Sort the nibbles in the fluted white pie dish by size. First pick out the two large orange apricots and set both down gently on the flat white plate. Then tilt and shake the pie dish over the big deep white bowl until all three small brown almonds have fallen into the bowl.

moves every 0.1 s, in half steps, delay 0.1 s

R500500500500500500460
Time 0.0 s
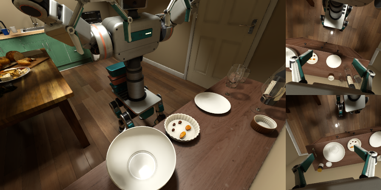C537 R471530354500600500579500561144e404497394 L545533445500600500579500562144e594494509

R488504501498494504460
R470512504499486508460
R442524507495472515460
R418534512495460522460
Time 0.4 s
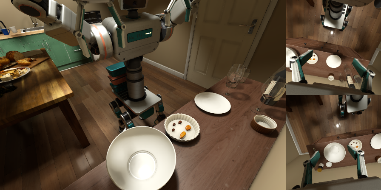C537 R467532354496600499575504567104e402497395 L546533445500600500579500562144e594494509

R400540515495448526460
R389542519495436531460
R385542519496428533463
R388538521497424536500
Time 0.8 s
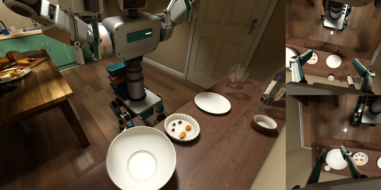C537 R450539357482598491547516587039e390497400 L545533445500600500579500562144e594494509

R394534517498422534500e428508545
R402528514498422534500e430510544
R410526511500422535500e432514544
R417520509500422535500
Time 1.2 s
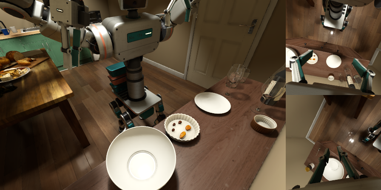C537 R433544360470593479501522598031e377499408 L545533445500600500579500562144e594494509

R424518508501422533500
R432516505499422532500
R440516502499422532500
R447514501499420532500
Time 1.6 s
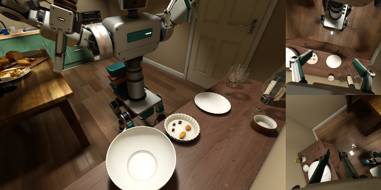C537 R421547361466587464454518587031e366503417 L545533445500600500579500562144e594494509

R457514499500420530500
R464516497500420529500
R474522495500420529500e439564534
R484526493499420526500
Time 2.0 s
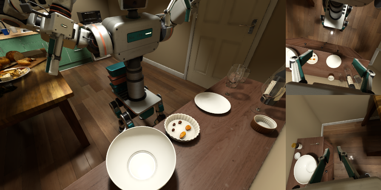C537 R414550361473582449418508556031e355511424 L545533445500600500579500562144e594494509

R500532491500420524500
R514536489500418520500
R532540486502418516500
R550544485501416512500
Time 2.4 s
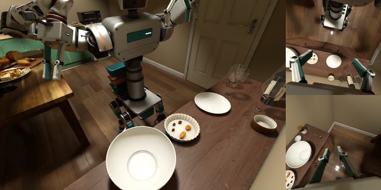C537 R415555359489580440401496513031e347525428 L545533445500600500579500562144e594494509

R571548483503416508500
R591550483503416503500
R610548483504416500500
R627548484505416498500
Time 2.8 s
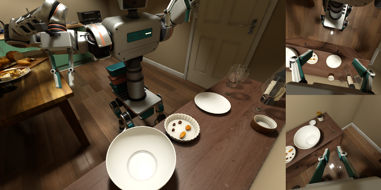C537 R429564356515581443407493465031e345535425 L545533445500600500579500562144e594494509

R641546488507416499500
R655544492506416501500
R662542495505418502500
R663542497505420504500e618614347
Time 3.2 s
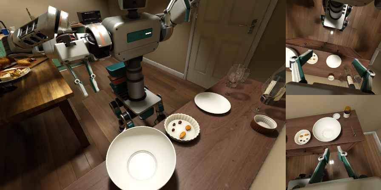C537 R453571354539583460434495425031e353546406 L545533445500600500579500562144e594494509

R664542500505422509500e643610353
R671542503503422512500
R680546507501420518500
R682556508498420523500
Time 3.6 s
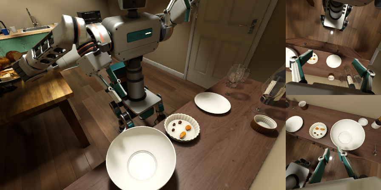C537 R481578354546587483474495404031e379563382 L545533445500600500579500562144e594493509

R681562506496420529500
R674568502492422534500
R665572496488424536500
R653576489486428537500
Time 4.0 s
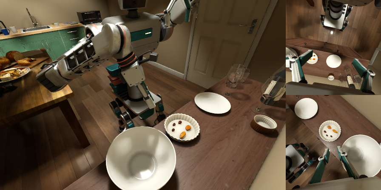C537 R510589354534594500520493402031e413563370 L545533445500600500579500562144e594493509

R639578482484432537500
R618576480485438533500
R597570479487444529500
R575564478491454526500
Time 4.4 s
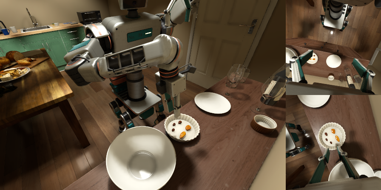C537 R532602351513599502556494417031e444556370 L546533445500600500579500562144e594493509

R558554482493462521500
R541546485495472517500
R526534490495480511500
R511520494498488505500
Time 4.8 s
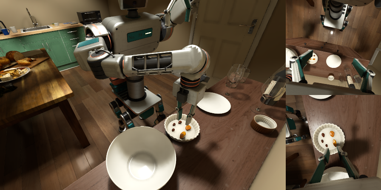C537 R540610348501600501571500430031e460554375 L546533445500600500579500562144e594494509

hold
hold
hold
R504524502500498500500
R508546501500496500500
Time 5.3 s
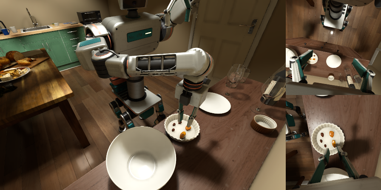C537 R540611348500600500573500432031e461554376 L545533445500600500579500562144e594494509

R507574503500492500500e506548501
R508586501500492500500e503556503
R505584502
R504574502498496499500
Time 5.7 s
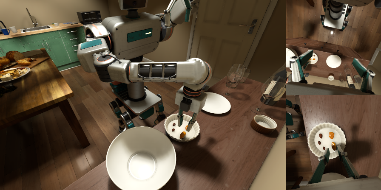C537 R541623348500600500576500435031e462562376 L545533445500600500579500562144e594494509

R502556501
R500544500
R501526498
hold
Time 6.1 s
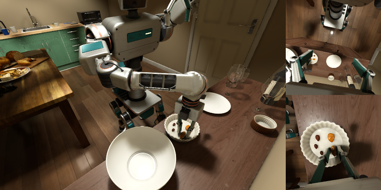C537 R542632348500600500576500436031e462567377 L545533445500600500579500562144e594494509

hold
hold
R500500500500500500486
hold
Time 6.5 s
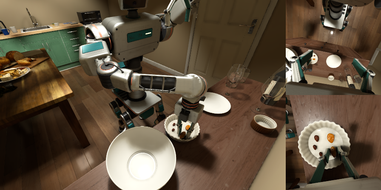C537 R542633348500600500576500436031e462567377 L545533445500600500579500562144e594494509

hold
hold
hold
hold
R500484500
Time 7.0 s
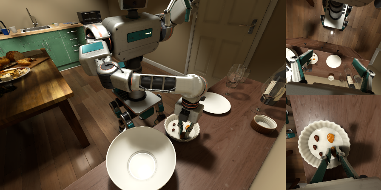C537 R542633348500600500576500436020e462567377 L545533445500600500579500562144e594494509

R500466500
R505436504503502499500
R511418514503502497500
R531414538507504494500
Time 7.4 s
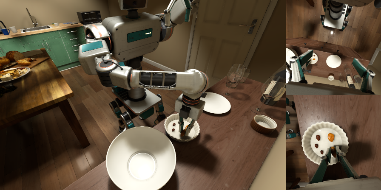C537 R543624349501600500576500435020e462562376 L545533445500600500579500562144e594494509

R552424565508506491500
R572448589511508490500e538492517
R583470600511508490500e546510525
R586490608511508490500
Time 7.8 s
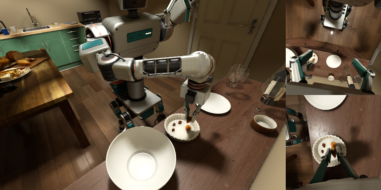C537 R553614361506600506573499432020e468559378 L545533445500600500579500562144e594494509

R588498609511508490500
R589500609511508490500
R589500609511508490500
R589500609512508488500
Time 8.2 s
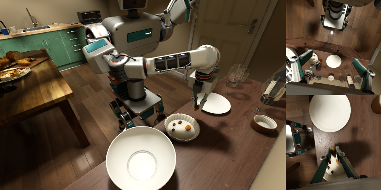C537 R568614379512599511570499429020e477562384 L545533445500600500579500562144e594494509

R588500609512510488500
R588508609512510488500e555532548
R587516606512510488500e555536553
R578534596510508487500e547546551
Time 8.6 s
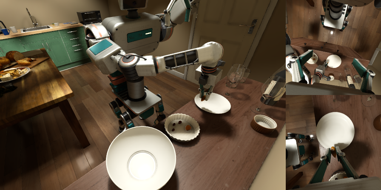C537 R583615397519597517566500425020e487566392 L545533445500600500579500562144e594494509

R566550579509508489500e534550546
R546562555508506491500
R530568535506504492500
R516564518
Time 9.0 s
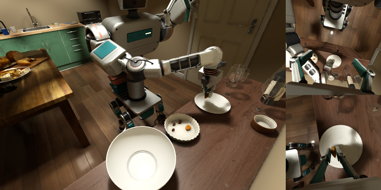C537 R592624408525595521563500423020e492574399 L545533445500600500579500562144e594494509

R508552508502502496500
R501538503
R500526500
R500516500
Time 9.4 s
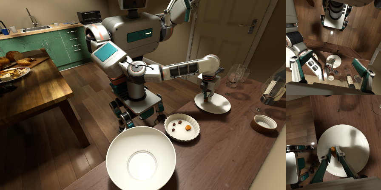C537 R593631409526594521563500422020e492578400 L545533445500600500579500562144e594494509

hold
hold
hold
R498502499500500500513
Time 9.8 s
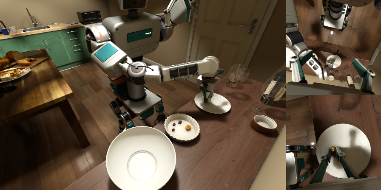C537 R593632409527594521563500422020e492579400 L545533445500600500579500562144e594494509

hold
hold
hold
R500500500
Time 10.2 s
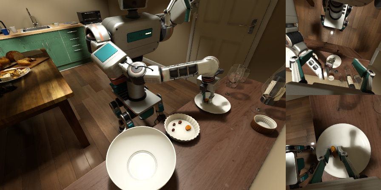C537 R592632409527594521563500422032e491579400 L545533445500600500579500562144e594494509

R500486500
R500468500
R497440497499502502500
R491420490496504505505
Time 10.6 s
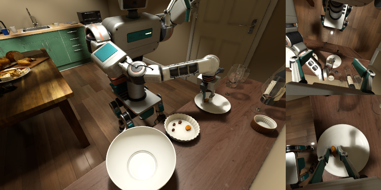C537 R592628409526594521562500422033e491577399 L545533445500600500579500562144e594494509

R475410467493506510500
R454416445491508516500
R435440419490510517500e474446465
R422466404490512517500e462464457
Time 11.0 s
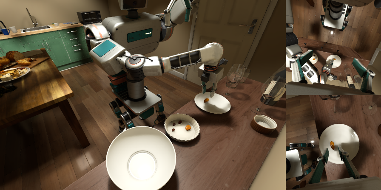C537 R586614401521597516559500419038e490566395 L545533445500600500579500562144e594494509

R416488398488512517500e453476453
R413496394488510517500e452476455
R413500394488510517500e453476458
R413498394490510517500e455474463
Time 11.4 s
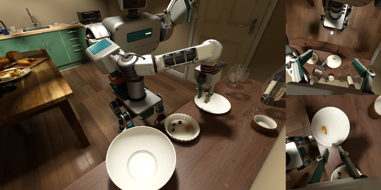C537 R572613384513599508554500416038e481562387 L546533445500600500579500562144e594494509

R414500397490510517500e455478467
R420500399491510516500
R427500409492508514500
R434500421493506510500
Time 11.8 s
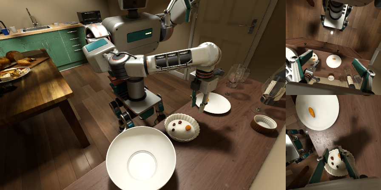C537 R558613367504600503549500413038e474559382 L545533445500600500579500562144e594494509

R448500435494504508500
R459500449
R474500469498502504500
hold
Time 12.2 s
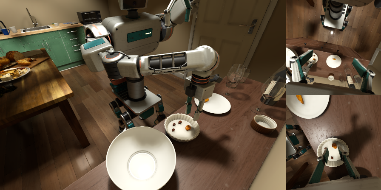C537 R551613358501600500547500412038e469557379 L545533445500600500579500562144e594494509

hold
hold
hold
R502520501500502500500
R502542501500504500500
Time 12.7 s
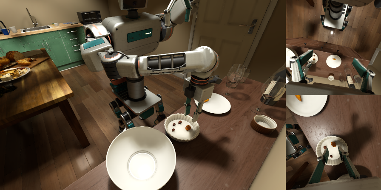C537 R550613358500600500547500411038e469557379 L545533445500600500579500562144e594494509

R502566501500506500500
R502578501
R502576501498504499500
R500568500
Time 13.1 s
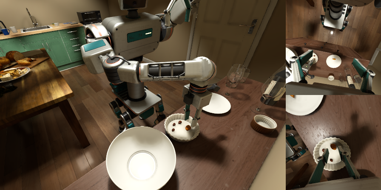C537 R550625358500600500544500410038e469564380 L545533445500600500579500562144e594494509

R500552500e500538504
R500538500500500500500
R500524500
hold
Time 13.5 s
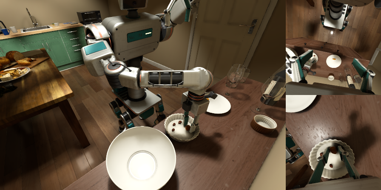C537 R550632358500600500544500410038e469569380 L545533445500600500579500562144e594494509

hold
hold
R500500500500500500484
hold
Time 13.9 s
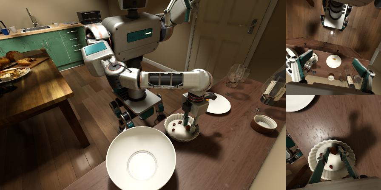C537 R550633358500600500544500410037e469569381 L545533445500600500579500562144e594494509

hold
hold
hold
hold
R500484500
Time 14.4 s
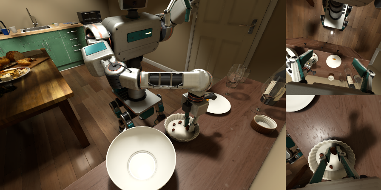C537 R550633358500600500544500410025e469569381 L545533445500600500579500562144e594494509

R500464500
R505436504499504497500
R514418513501508494500
R538414532503516488500
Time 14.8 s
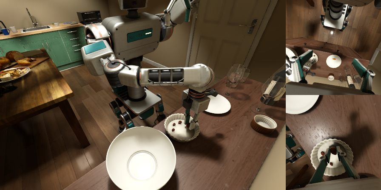C537 R551624358501600500542499409025e469565380 L545533445500600500579500562144e594494509

R563424556505522483500
R586450577505526478500
R599472587503526477500e543524527
R604490592503526477500e548532534
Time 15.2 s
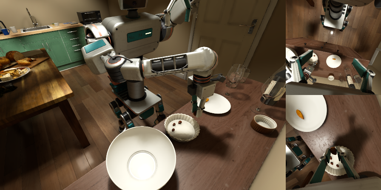C537 R563614369512599501529497404025e473563382 L545533445500600500579500562144e594494509

R606496592503526477500e550524535
R608498593504526476500e553520539
R605500594504528476500e551520542
R605508594506528476500e549520543
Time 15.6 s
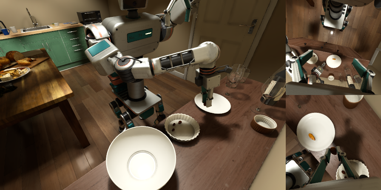C537 R581614384525597500514497401025e482567389 L545533445500600500579500562144e594494509

R603514589504528476500e548522545
R593534581504526476500e539528541
R579550570503524477500e528540536
R557562549504520480500e513544525
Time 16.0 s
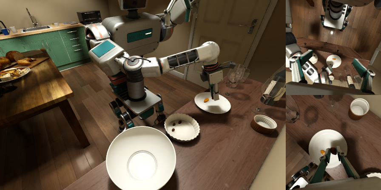C537 R597618398537593497498498400025e490570396 L546533445500600500579500562144e594494509

R536568531503516484500e501542512
R518564514e494534504
R506556507501506494500
R502540501
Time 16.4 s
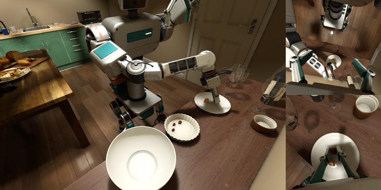C537 R602629402543590496491500400025e490577398 L546533445500600500579500562144e594494509

R500528500
R501516498
hold
hold
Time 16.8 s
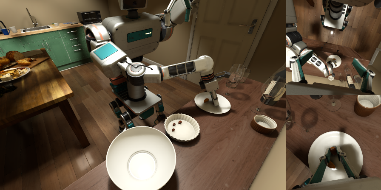C537 R602632402544590495490500400025e490579398 L545533445500600500579500562144e594494509

hold
hold
R498502499500500500513
hold
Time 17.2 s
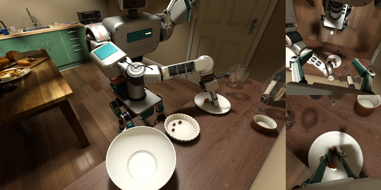C537 R602632402544590496490500400025e490579398 L545533445500600500579500562144e594494509

hold
hold
R501500503
R501486503
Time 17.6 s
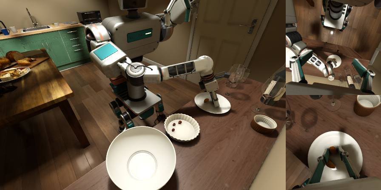C537 R602632402544590495490500400037e489579398 L545533445500600500579500562144e594494509

R500466500499502502500
R492436494496510509500
R477416488491520520488
R449418473485534533500e531386509
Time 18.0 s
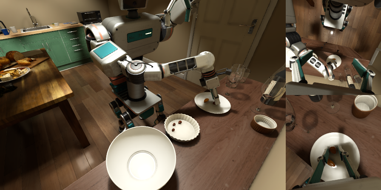C537 R601624401540591492486498401038e491572398 L545533445500600500579500562144e594494509

R421434456481546544500e528380515
R394460442476552549500e520396515
R379480433476554550500e513422515
R373496431479550548500
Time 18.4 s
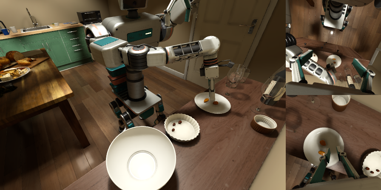C537 R586616393511596474463480409026e494555399 L545533445500600500579500562144e594494509

R374502434481548544500
R385504438483540538500
R399504447485534533500
R418504457489524526500
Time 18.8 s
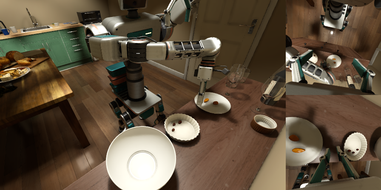C537 R566616383483592465449462423026e494549399 L545533445500600500579500562144e594494509

R436504467492518518500
R459504480
R479502488498506505500
hold
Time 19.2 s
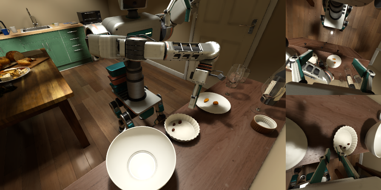C537 R558617379473589464446455429026e492547397 L545533445500600500579500562144e594494509

hold
hold
R495516496
R490532489
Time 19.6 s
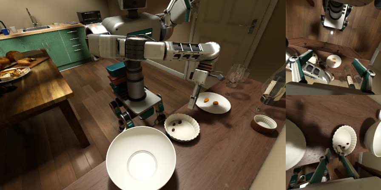C537 R558617378473589464446454429026e492548397 L545533445500600500579500562144e594494509

R485552480
R481560474
R481560474
R484552478e489526486
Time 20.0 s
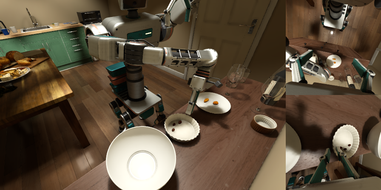C537 R555626375472589464446454429026e490553394 L545533445500600500579500562144e594494509

R488540484e492518492
R490530487
hold
hold
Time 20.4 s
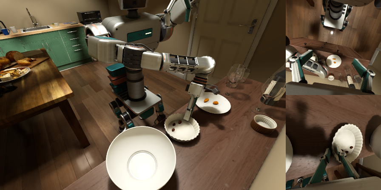C537 R553632372472589464446454429026e489556393 L545533445500600500579500562144e594494509

hold
hold
R500500500500500500474
hold
hold
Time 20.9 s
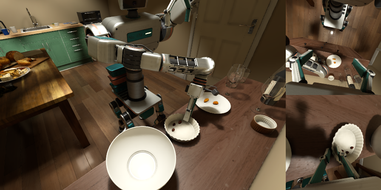C537 R553632372473589464446454429023e488556393 L545533445500600500579500562144e594494509

hold
hold
hold
hold
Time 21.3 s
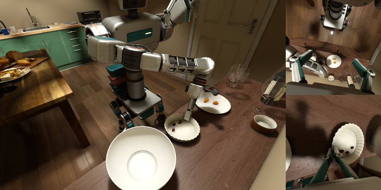C537 R553632372473589464446455429006e488556393 L545533445500600500579500562144e594494509

R500500500499500502500
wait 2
R500486500
R500472500
R501448498
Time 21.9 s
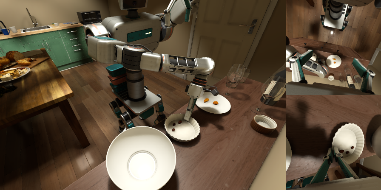C537 R553631372473590465446456429006e488555393 L546533445500600500579500562144e594494509

R498428499
R497404497
R492386492
R484376478
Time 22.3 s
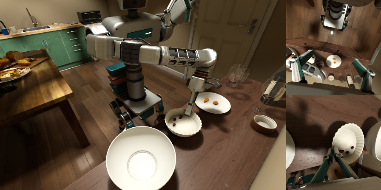C537 R552617372473590465446456429006e487546392 L545533445500600500579500562144e594494509

R471378461
R454402436499500497500
R439428416501500492500
R435444410508500482500e394482434
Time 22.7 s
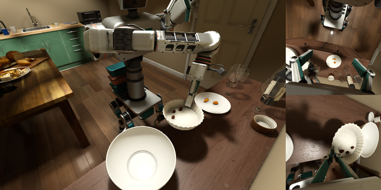C537 R546600363475590465445457428006e478534388 L546533445500600500579500562144e594494509

R437448415513500471500e375498427
R444448429514500463500e369508431
R447452437516502459500e365516440
R447458442516502459500e369524451
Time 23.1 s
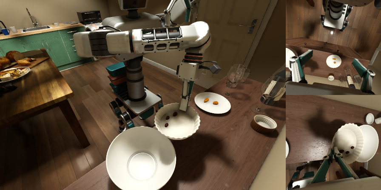C537 R536592350494596473438475425006e456535376 L545533445500600500579500562144e594494509

R446466444517502457500e370536458
R445472445517500457500e370542467
R446476450517500457500e373546477
R448478460517500457500
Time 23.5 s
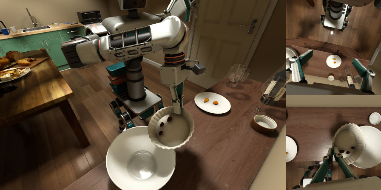C537 R527588341519597484435500424006e435542370 L545533445500600500579500562144e594494509

R454480471517500457500
R457484479519500458500
R458486481519500458500
R454488480517500457500
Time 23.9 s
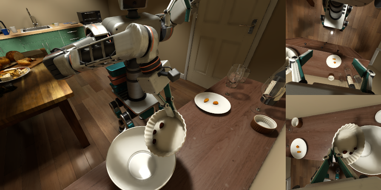C537 R520585337543590495438525425006e417551369 L545533445500600500579500562144e594494509

R452492479517500457500
R451494478518502455500
R448498479518502455500
R446498478518502455500
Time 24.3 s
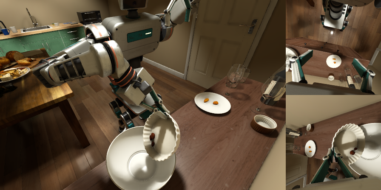C537 R512584333565576503447548430006e401561372 L545533445500600500579500562144e594494509

R444500478517500457500
R443500475517500457500
R441500474517500457500
R441500474519500456500
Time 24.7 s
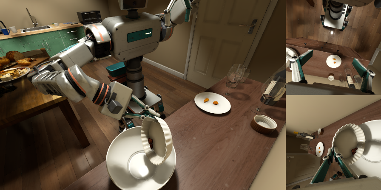C537 R503585330582557510462566436006e389568378 L545533445500600500579500562144e594494509

R443498475519500458500
R447498477518502460500
R452496479513502464500
R466482487509502475500
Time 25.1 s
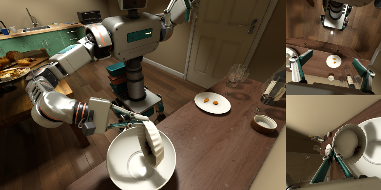C537 R494585326593535515479580443006e382573382 L545533445500600500579500562144e594494509

R478470490505500485500
R481486494505500485500
R478510490507500479500
R478512490506500481500
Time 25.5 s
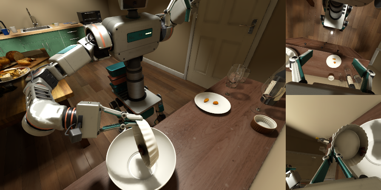C537 R490583324596525516487583446006e380575383 L546533445500600500579500562144e594494509

R482492492506500485500
R482494492506500485500
R476512494507500479500
R478512490506500481500
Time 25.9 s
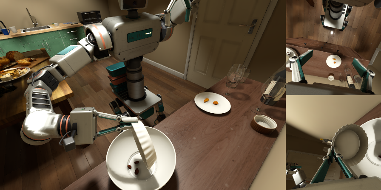C537 R487583323598515516495586450006e380577384 L546533446500600500579500562144e594494509

R484496493504500486500
R484496493505500485500
R481518494506500481500
R481532494508500482500
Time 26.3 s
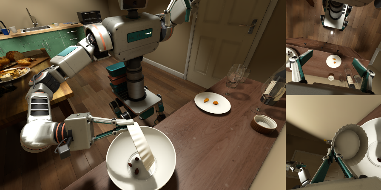C537 R483585321598505517503588453006e380580385 L546533446500600500579500562144e594494509

hold
hold
R499494502499500497500
hold
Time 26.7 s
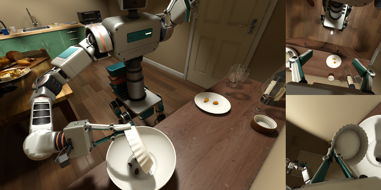C537 R482588321599500517507589455006e381583386 L545533445500600500579500562144e594494509

hold
hold
R510494507496500505500
R519488511493500512500
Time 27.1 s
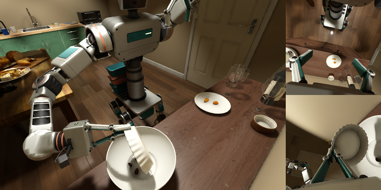C537 R482588321599501517507589455006e381583385 L545533445500600500579500562144e594494509

R533486515488500523500
R542482519486500531500
R549480522483500538500
R555476524480500539500
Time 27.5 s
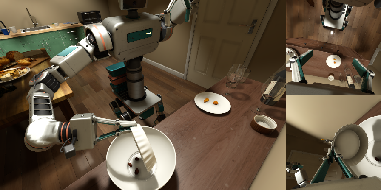C537 R488586323597519516492586449006e380577384 L545533445500600500579500562144e594494509

R557474525480500541500
R559474526480500541500
R559474526479500543500
R559474526479500543500
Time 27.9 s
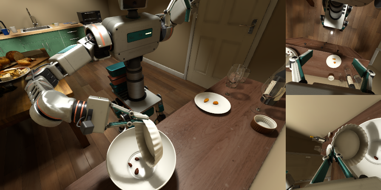C537 R498582328588545513471575440006e385570380 L545533445500600500579500562144e594494509

R558476523477500542500
R558478523477500542500
R555480524479500543500
R553482523479500543500
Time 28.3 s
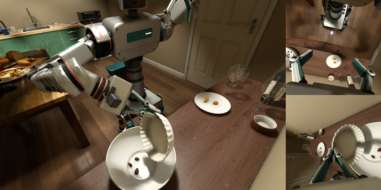C537 R508579332574567507454557432006e395563374 L545533445500600500579500562144e594494509

R553488523479500543500
R552494525479500543500
R557498534478500545500
R564498543478500545500
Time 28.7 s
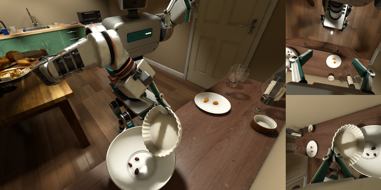C537 R517579336554584498442536427006e410554370 L545533445500600500579500562144e594494509

R570502555478500545500
R571508562478500545500
R570516564478500545500
R569524566478500545500
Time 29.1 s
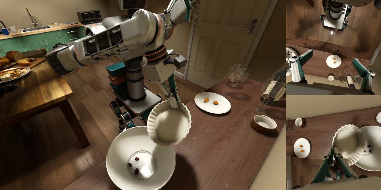C537 R528580345530595488435511424006e430543370 L545533445500600500579500562144e594494509

R566532564478500545500
R561540564478500545500
R557546560478500545500
R553554558478500545500
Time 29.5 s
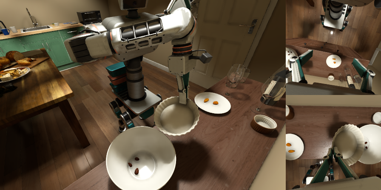C537 R539587355504597477436485425006e453535375 L545533445500600500579500562144e594494509

R549560557478500545500
R547568558479500543500
R548580560481500538500
R545594561485498528500
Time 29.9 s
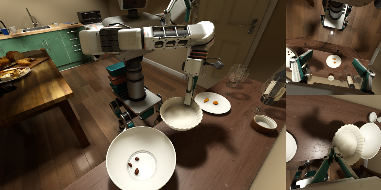C537 R547598365480592467442462428006e476534386 L546533445500600500579500562144e594494509

R537604551490498517500
R524608535
R513602519
R506594511
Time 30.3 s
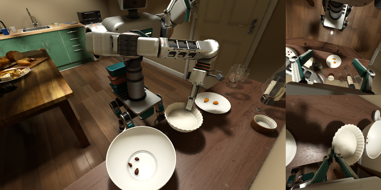C537 R552616371474590464446456429006e486544392 L545533445500600500579500562144e594494509

R503578508
R502564505
R501546503
R500534500
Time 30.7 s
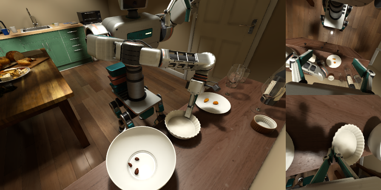C537 R553629372474590464446456429006e488552392 L545533445500600500579500562144e594494509

R500524500
R500518500
R499510502497500503500
R500506500498500504500
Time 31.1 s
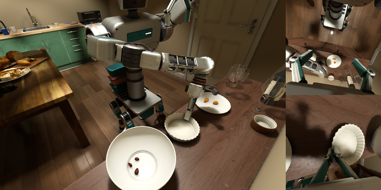C537 R553632372474589463445455429006e488554393 L545533445500600500579500562144e594494509

R500504500
hold
hold
R500498500498500499500
hold
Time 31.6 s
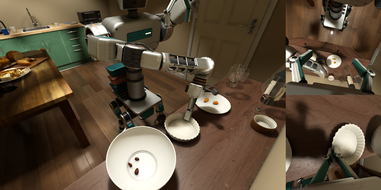C537 R553632372473589463446454430006e488554393 L545533445500600500579500562144e594494509

hold
hold
R500498500498500499500
hold
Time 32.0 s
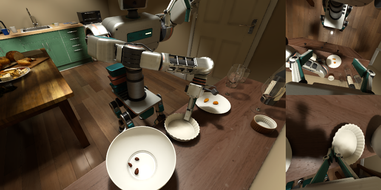C537 R553632372474589463445455430006e488554392 L545533445500600500579500562144e594494509

hold
hold
R500500500499500502520
hold
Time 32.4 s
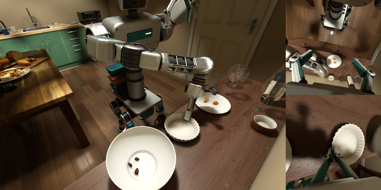C537 R553632372475589463445455430006e487554392 L545533445500600500579500562144e594494509

hold
hold
R501498503501500503500
R504490506502500505500
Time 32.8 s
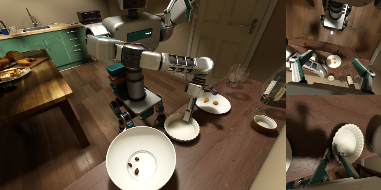C537 R553632372474589463445455430026e488554392 L545533445500600500579500562144e594494509

R509476510
R513456519503500503500
R515436526
R506414531
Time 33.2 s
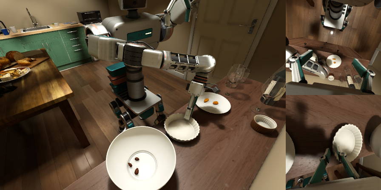C537 R554627374472589464446454429026e490550395 L545533445500600500579500562144e594494509

R495398531500500500540
R483394530500500500540
R473398525500500500540
R471408522500500500539
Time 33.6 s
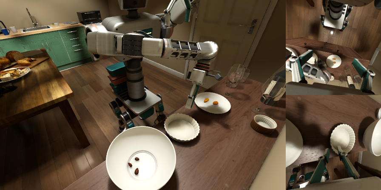C537 R554611379473589464446455429054e488538395 L545533445500600500579500562144e594494509

R473420517
R478434514
R482450512501500503500
R489470506
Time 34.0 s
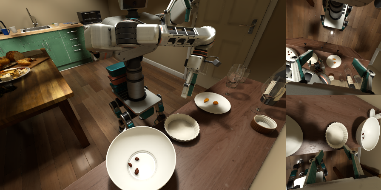C537 R549598382473589463446455429081e484529394 L545533445500600500579500562144e594494509

R495486502
hold
hold
hold
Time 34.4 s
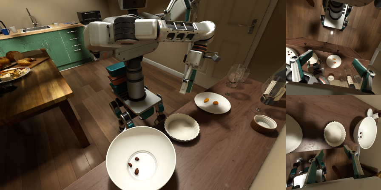C537 R548595383472589464446454429081e484528395 L545533445500600500579500562144e594494509

hold
hold
hold
hold
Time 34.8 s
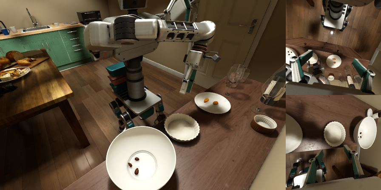C537 R548595383472589464447454429081e484528395 L545533445500600500579500562144e594494509

hold
hold
hold
hold
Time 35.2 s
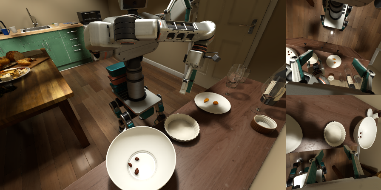C537 R548595383472589464447454429081e484528395 L545533445500600500579500562144e594494509

done
